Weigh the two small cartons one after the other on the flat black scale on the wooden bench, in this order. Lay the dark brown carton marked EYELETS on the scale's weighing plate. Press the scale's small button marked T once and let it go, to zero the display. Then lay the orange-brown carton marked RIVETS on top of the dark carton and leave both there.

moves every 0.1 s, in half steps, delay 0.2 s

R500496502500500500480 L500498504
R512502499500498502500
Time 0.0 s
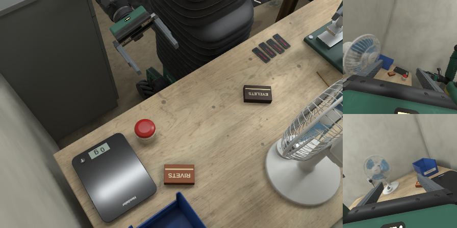C562 R495671384557507418419524446110e442590428 L589639402430507429429488570110e622564482

R527512492500496504500
R545522484501490510500
R559530481503480516500
R565534484506474522500
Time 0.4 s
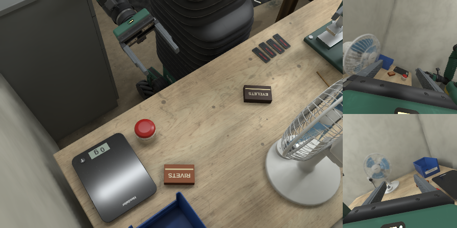C562 R500674381560509420421522443090e443592425 L589639402430507429429488570110e622564482

R565534488506472524500
R566532494506470526500
R566532498506470526500 L500496504
R566532502506472526500
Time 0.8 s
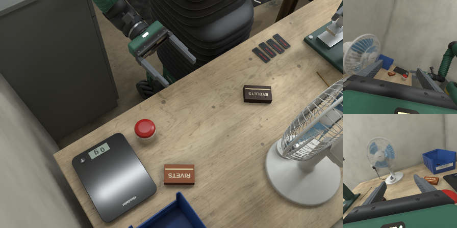C562 R514682378572523435431512428090e451589415 L589639402430507429429488569110e622564482

R565530504504472526500
R565530506506472526500
R565530508506472526500
R565530512506470524500
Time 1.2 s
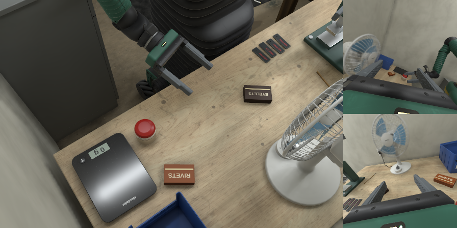C562 R528689378579539452446504416090e462585406 L589639402430507429429488569110e622564482

R564530514504470524500
R562530517504472526500
R560528521506472526500
R562526523506472526500
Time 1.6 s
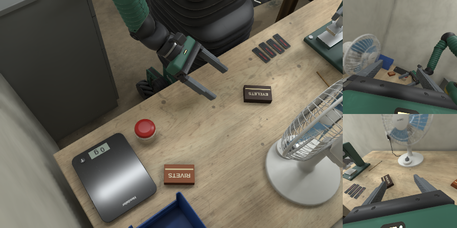C562 R541696381579554471465499406090e476582400 L589639402430507429429488569110e622564482

R560528525504472526500
R563528527504472524500
R563526529504474522500
R559522527504482518500
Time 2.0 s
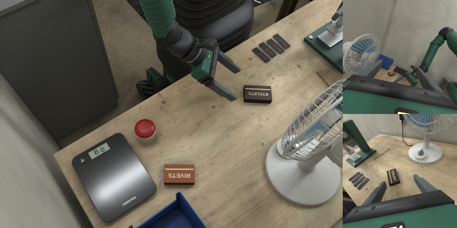C562 R554703385572568489486499401090e491580396 L589639402430507429429488570110e622564482

R548518522503490510500
R534510517
R519504510
R508500505
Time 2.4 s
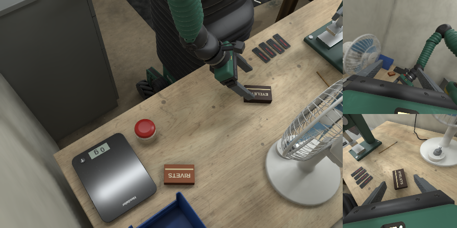C562 R565708390567574497495500400090e501581394 L589639402430507429429488570110e622564482

hold
hold
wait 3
R498494504
hold
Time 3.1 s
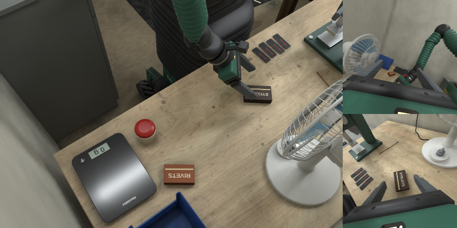C562 R566708390567574497495500400090e502581394 L589639402430507429429488570110e622564482

hold
hold
R512512501
R526528500
R534544499498500502500
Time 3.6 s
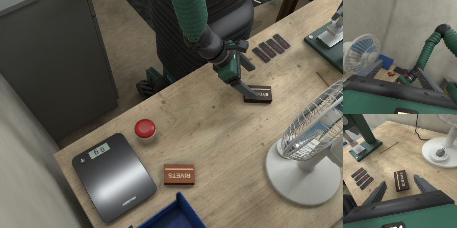C562 R566709390567574497495500400090e503582393 L589639402430507429429488570110e622564482

R534552499
R526546502
R514534501
R506520501
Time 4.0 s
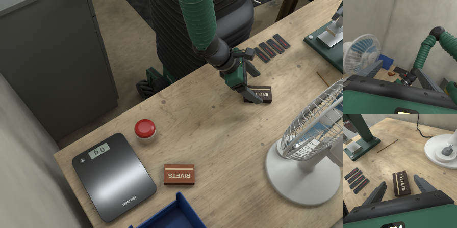C562 R573718390567575497495500400090e510592388 L589639402430507429429488569110e622564482

R502510502
R502504502
hold
hold
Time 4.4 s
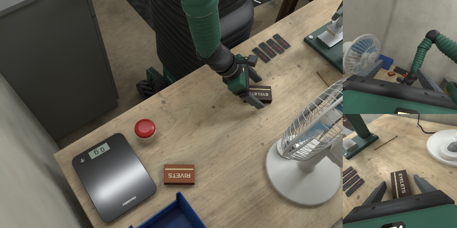C562 R574723389567575496495500400090e512596387 L589639402430507429429488570110e622564482

hold
R498496502500500500460
R498496502500500500460
R500496502500500500460
R500496502500500500471
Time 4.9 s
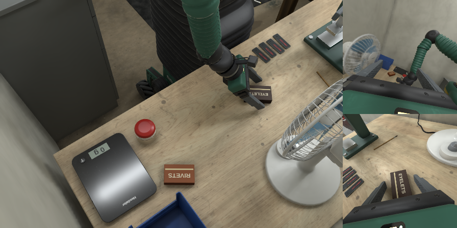C562 R574723389566575496495500400075e512595387 L589639402430507429429488570110e622564482

hold
R500498502
hold
R500498504500500500492
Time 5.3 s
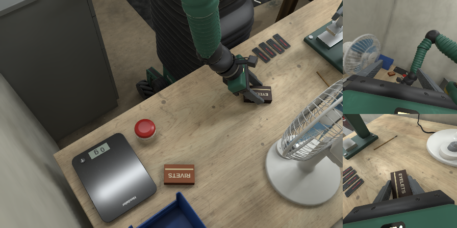C562 R574723390566575496495500400052e512595387 L589639402430507429429488570110e622564482

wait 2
R498478500500500500490
R494458497
R480436484500502500500
R465426469500506498500e441438531
R445432451500512498500e431444532
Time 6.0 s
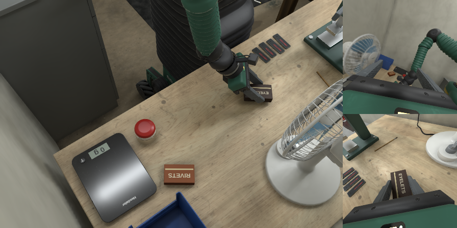C562 R573717389566575496495500400052e509588390 L589639402429507429429488570110e622564482

R432444440500520500500e437456532
R426458430500524500500e446468527
R421470427500526500500e456478524
R417476427500526500500
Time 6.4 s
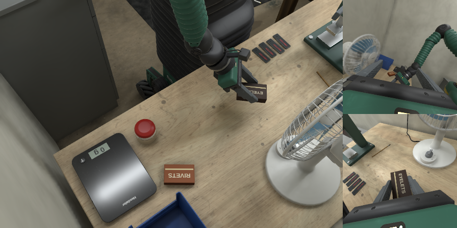C562 R559704375565575487481500402052e496578397 L589639402429507429429488570110e622564482

R416480431500526500500
R412484433500526500500
R412486435498526500500
R410490436498526500500
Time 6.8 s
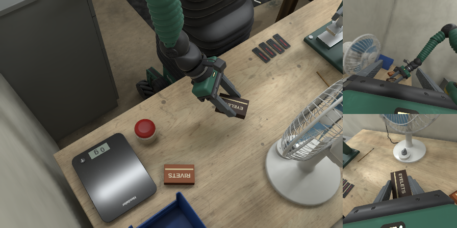C562 R541700360562575476463500407052e488575401 L589639402430507429429488570110e622564482

R410492436498526500500
R408494438500528500500
R406496440500528500500
R405500442498526500500
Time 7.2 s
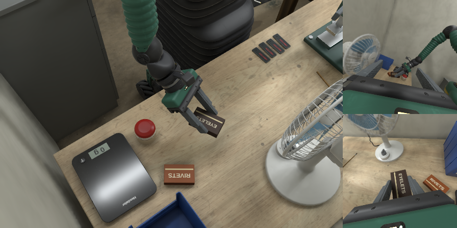C562 R522699346556575464446500416052e482576402 L589639402430507429429488570110e622564482

R405502444498526500500
R403506446498528500500
R403510448498528502500
R401516452500528502500
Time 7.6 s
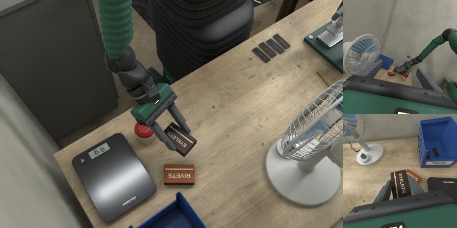C562 R502700334549574454431500428052e477580401 L589639402430507429429488570110e622564482

R404518454500526500500
R408520462498520500500
R419520469498514502500
R438518477498508502500
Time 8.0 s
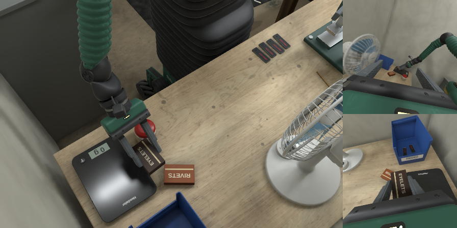C562 R482705324540575447420501441052e471588399 L589639402430507429429488570110e622564482

R459512486
R475506494
R488500499
R496498500
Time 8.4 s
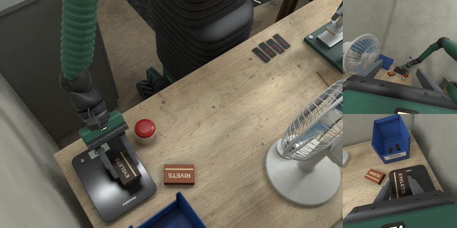C562 R471709320538575445418500443052e468594397 L589639402430507429429488570110e622564482

hold
R500496502
hold
hold
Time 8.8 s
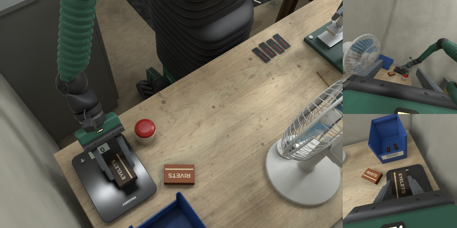C562 R470709319537575445417500444052e468594397 L589639402430507429429488570110e622564482

R492508495
R481520488
R479530488500502500500
R483532491
R490526497
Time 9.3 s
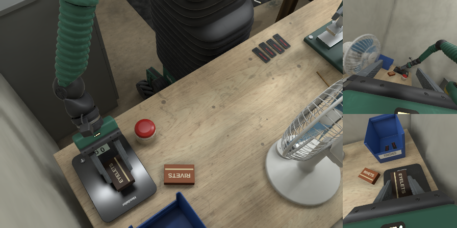C562 R467714317537575445417500444052e467600395 L589639402430507429429488570110e622564482

R496518500
hold
hold
R500496504
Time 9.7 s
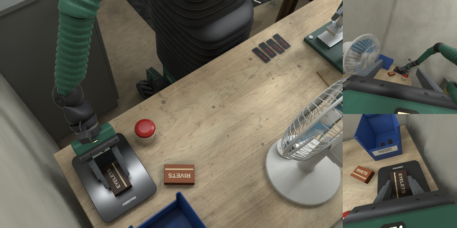C562 R466718316537575445417500444052e466605395 L589639402430507429429488570110e622564482

hold
hold
R500496502500500500520
hold
hold
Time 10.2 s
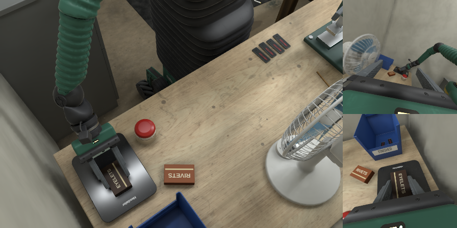C562 R466718316537575445417500444059e466604395 L589639402430507429429488570110e622564482

hold
hold
hold
R498486504
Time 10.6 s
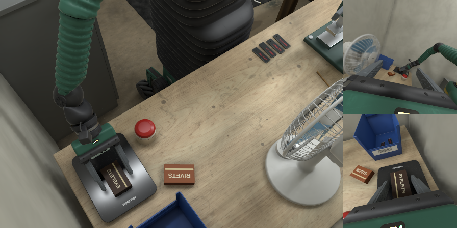C562 R466718316537575445417500444072e466605394 L589639402430507429429488570110e622564482

R497468508
R489452513500504500500
R480444520498514498500
R468452525498524498460
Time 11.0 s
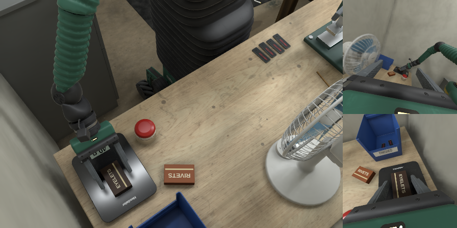C562 R465713317536575444416500445072e466600396 L589639402430507429429488570110e622564482

R456472528496530498460
R452490528496534498460
R450502528496536498460
R450508528496536498461
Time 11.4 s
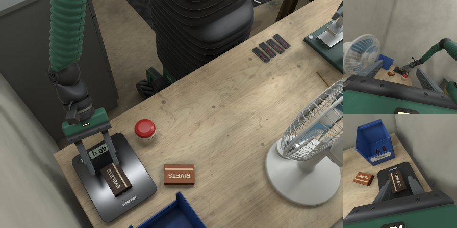C562 R455707323522573435406500467032e462592402 L589639402430507429429488570110e622564482

R450512530498536498500
R454512530498530498500
R458510528498520500500
R470506523498510500500
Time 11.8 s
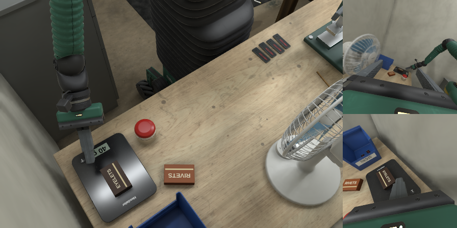C562 R446710328509571430401500488000e459591406 L589639402430507429429488570110e622564482

R481502514
R491498509500502500500
hold
hold
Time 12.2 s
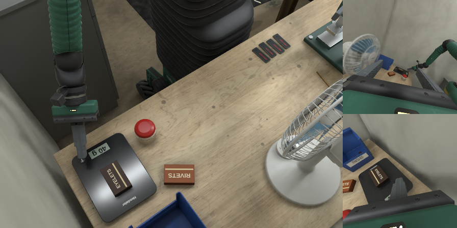C562 R442712331505571430400500493000e457592406 L589639402430507429429488570110e622564482

hold
hold
R494512497
R487528493
R488534495
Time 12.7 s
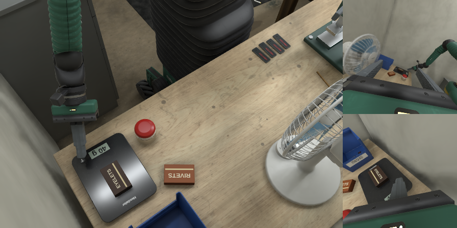C562 R441714330505571430400500493000e457593406 L589639402430507429429488570110e622564482

R492528499
R498520500498500502500
R500514502
hold
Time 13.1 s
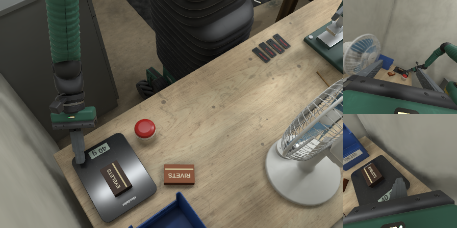C562 R439720329505570429400500493000e455600404 L588639402430507429429488570110e622564482

hold
hold
R500504502
hold
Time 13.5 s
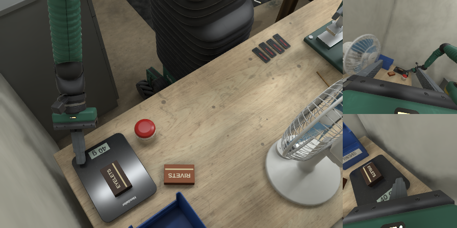C562 R439720329505570429400499493000e455601404 L589639402430507429429488570110e622564482

R502494504
R505476508
R516452499506500499500
R537434487514502501500
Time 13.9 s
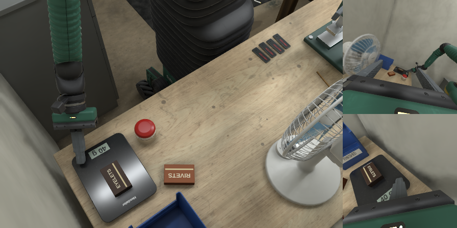C562 R440717330505571430400500493000e456599404 L588639402430507429429488570110e622564482

R562438476522502500540
R588460472530502499540
R600476471530502501540
R600482477522504504540e554478479
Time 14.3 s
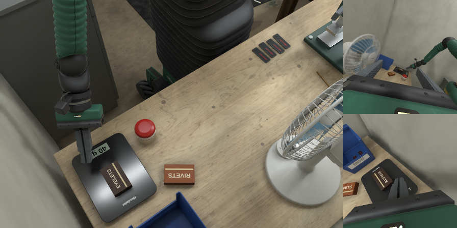C562 R451708325504580440400501494018e464586404 L589639402430507429429488570110e622564482

R599490487514504503540e558484475
R600498497508502499540e504502496
R597500504502502500540e457522512
R595500506492504501530e437544514
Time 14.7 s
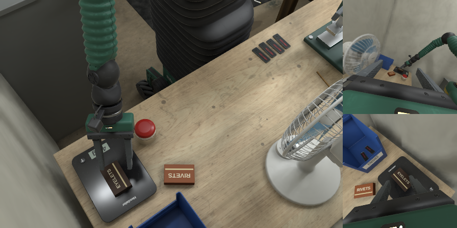C562 R475706321501587451400499497082e471583402 L589639402429507429429488570110e622564482

R601502509484504499500e442558505
R599502509480502498500
R593504512480502498500
R573506514486502499500
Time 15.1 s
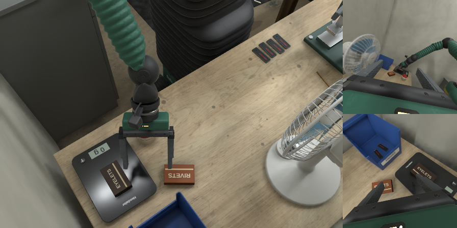C562 R493707323500582443400499499105e460593403 L588639402430507429429488570110e622564482

R551504514
R529504511
R517502509
R507498505
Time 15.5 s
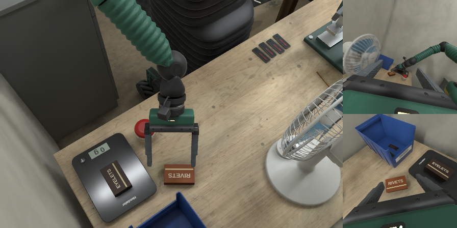C562 R505709325500579438400499500105e460600400 L589639402430507429429488570110e622564482

hold
hold
R506512497
R513528489
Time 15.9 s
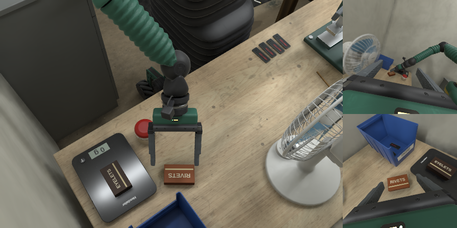C562 R506709325500579439400500500105e460600400 L589639402430507429429488570110e622564482

R517544484500498498500
R515548483
R509544485
R503532492
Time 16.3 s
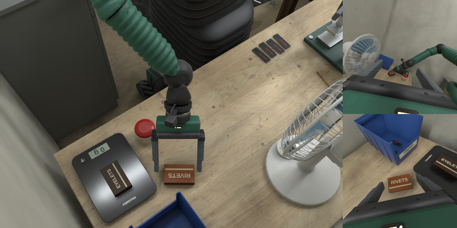C562 R509719321501579439400500499105e462609396 L589639402430507429429488569110e622564482

R500518498
R500508500
hold
hold
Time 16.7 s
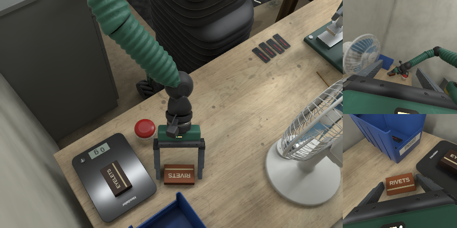C562 R509724320501579439400500499105e463614394 L589639402430507429429488570110e622564482

hold
hold
R500496502500502500473
hold
hold
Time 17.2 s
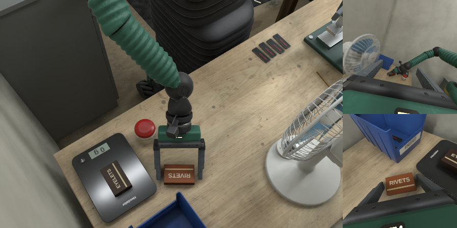C562 R509724320501579439400500499099e463614394 L589639402430507429429488570110e622564482

hold
hold
hold
R500478502498498500490
R498458502498500500490
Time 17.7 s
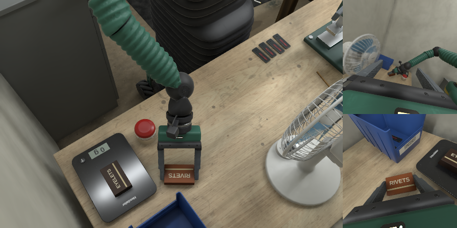C562 R509724320501579439400500500084e463614394 L589639402430507429429488570110e622564482

R494442503500508500490
R488434501500516500500
R482440500500524500500
R476452500500532500500
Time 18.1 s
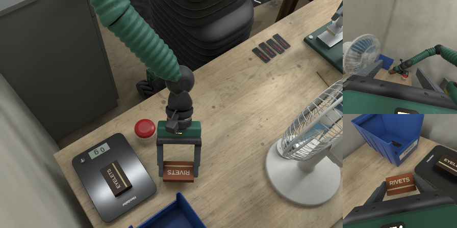C562 R507712320496578438400501507084e463606396 L589639402430507429429488570110e622564482

R470462501500536500500
R462468499500536502500
R456474498500534502500
R452480500500536500500
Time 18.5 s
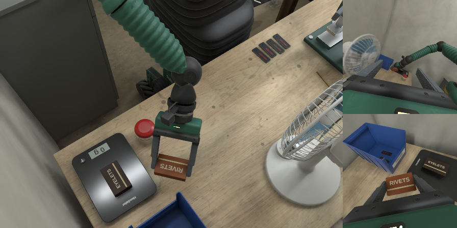C562 R501705319483579441404501529084e466600396 L589639402430507429429488570110e622564482

R452484500500536500500
R452484500500536500500
R452486500500536500500
R452490500500534502500
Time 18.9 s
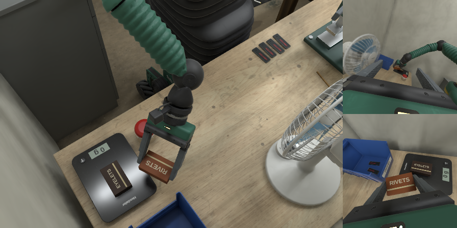C562 R491702319468579447415501553084e467600396 L589639402430507429429488570110e622564482

R452494500500534502500
R450496500500536500500
R448500501500536500500
R450502500500532500500
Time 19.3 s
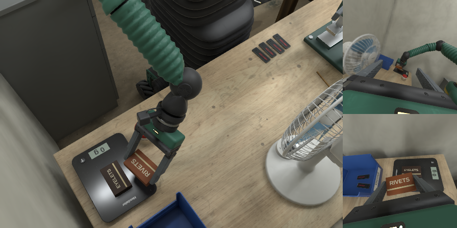C562 R480702318456579458431500573084e468601394 L589639402430507429429488570110e622564482

R456504500500522502500
R462506499498510502500e490518501
R476504500
R486500501
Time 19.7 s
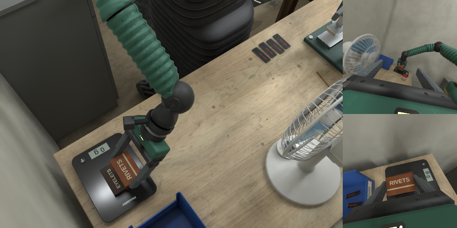C562 R470704317449579466445500583084e468605393 L589639402430507429429488570110e622564482

R494496503500500500500
hold
hold
hold
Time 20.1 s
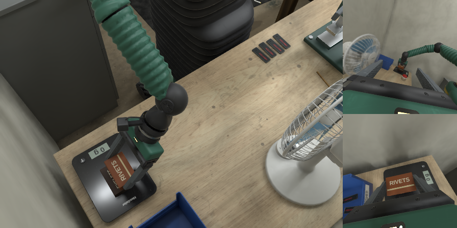C562 R469704317449579466445500583084e467605394 L589639402430507429429488570110e622564482

hold
R488510503
R476522502
R474532500500500498500
R480532500
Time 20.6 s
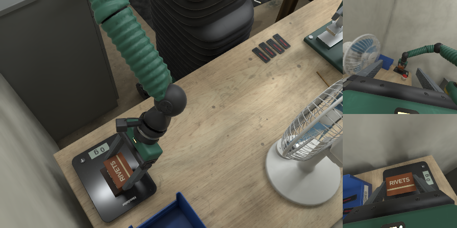C562 R466707317449579466445500583084e466607394 L589639402430507429429488570110e622564482

R488528501
R496518502
R500508504
hold
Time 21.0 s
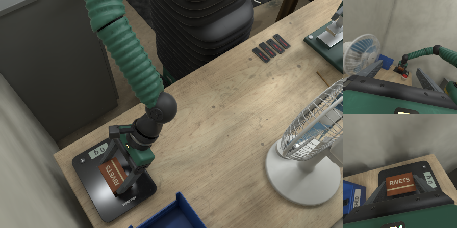C562 R463713317449579466445500583084e465612393 L589639402430507429429488570110e622564482

hold
hold
R500498502500502500521
hold
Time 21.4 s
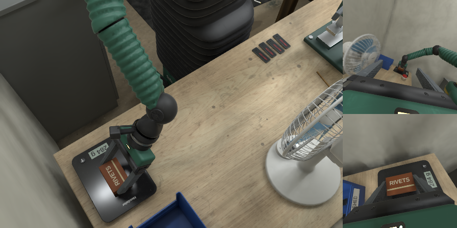C562 R463714317449579466444500583084e465612393 L589639402430507429429488570110e622564482

hold
hold
R500492504
R505478506
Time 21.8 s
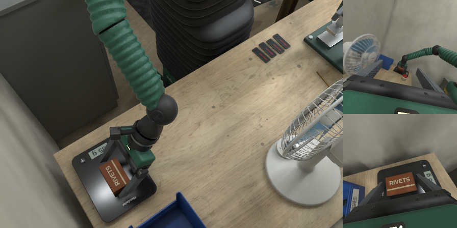C562 R463714317449579466445500584105e466612393 L589639402430507429429488570110e622564482

R511460507
R521438514
R530422523
R543418532
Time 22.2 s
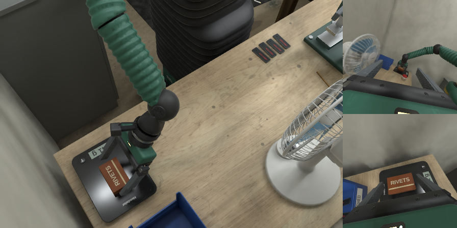C562 R466707318449579466445500583105e465606394 L589639402430507429429488570110e622564482

R552422538e507448515
R554434539e509458513
R547448536
R537464527
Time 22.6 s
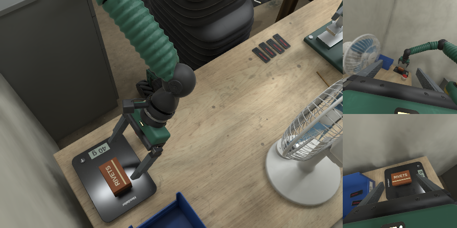C562 R477690326449579465445501583105e467595398 L589639402429507429429488570110e622564482

R524476518
R513486511
hold
hold
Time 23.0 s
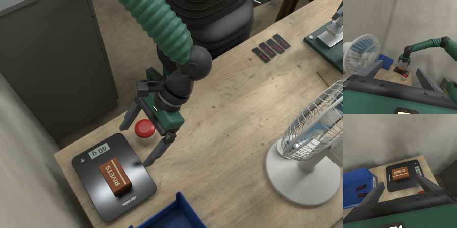C562 R481686329449579466445500584105e468591399 L589639402430507429429488570110e622564482

hold
hold
hold
hold
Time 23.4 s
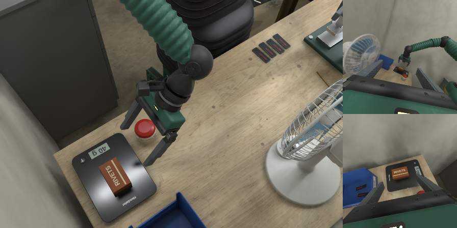C562 R481686329449579466445500584105e469591399 L589639402430507429429488570110e622564482

hold
hold
hold
hold
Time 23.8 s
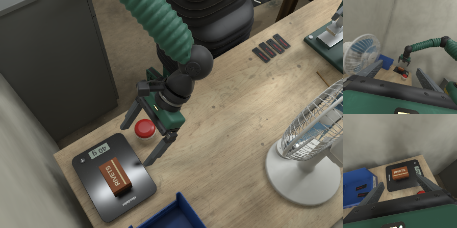C562 R481686329449579466445500584105e469591399 L589639402430507429429488570110e622564482

done
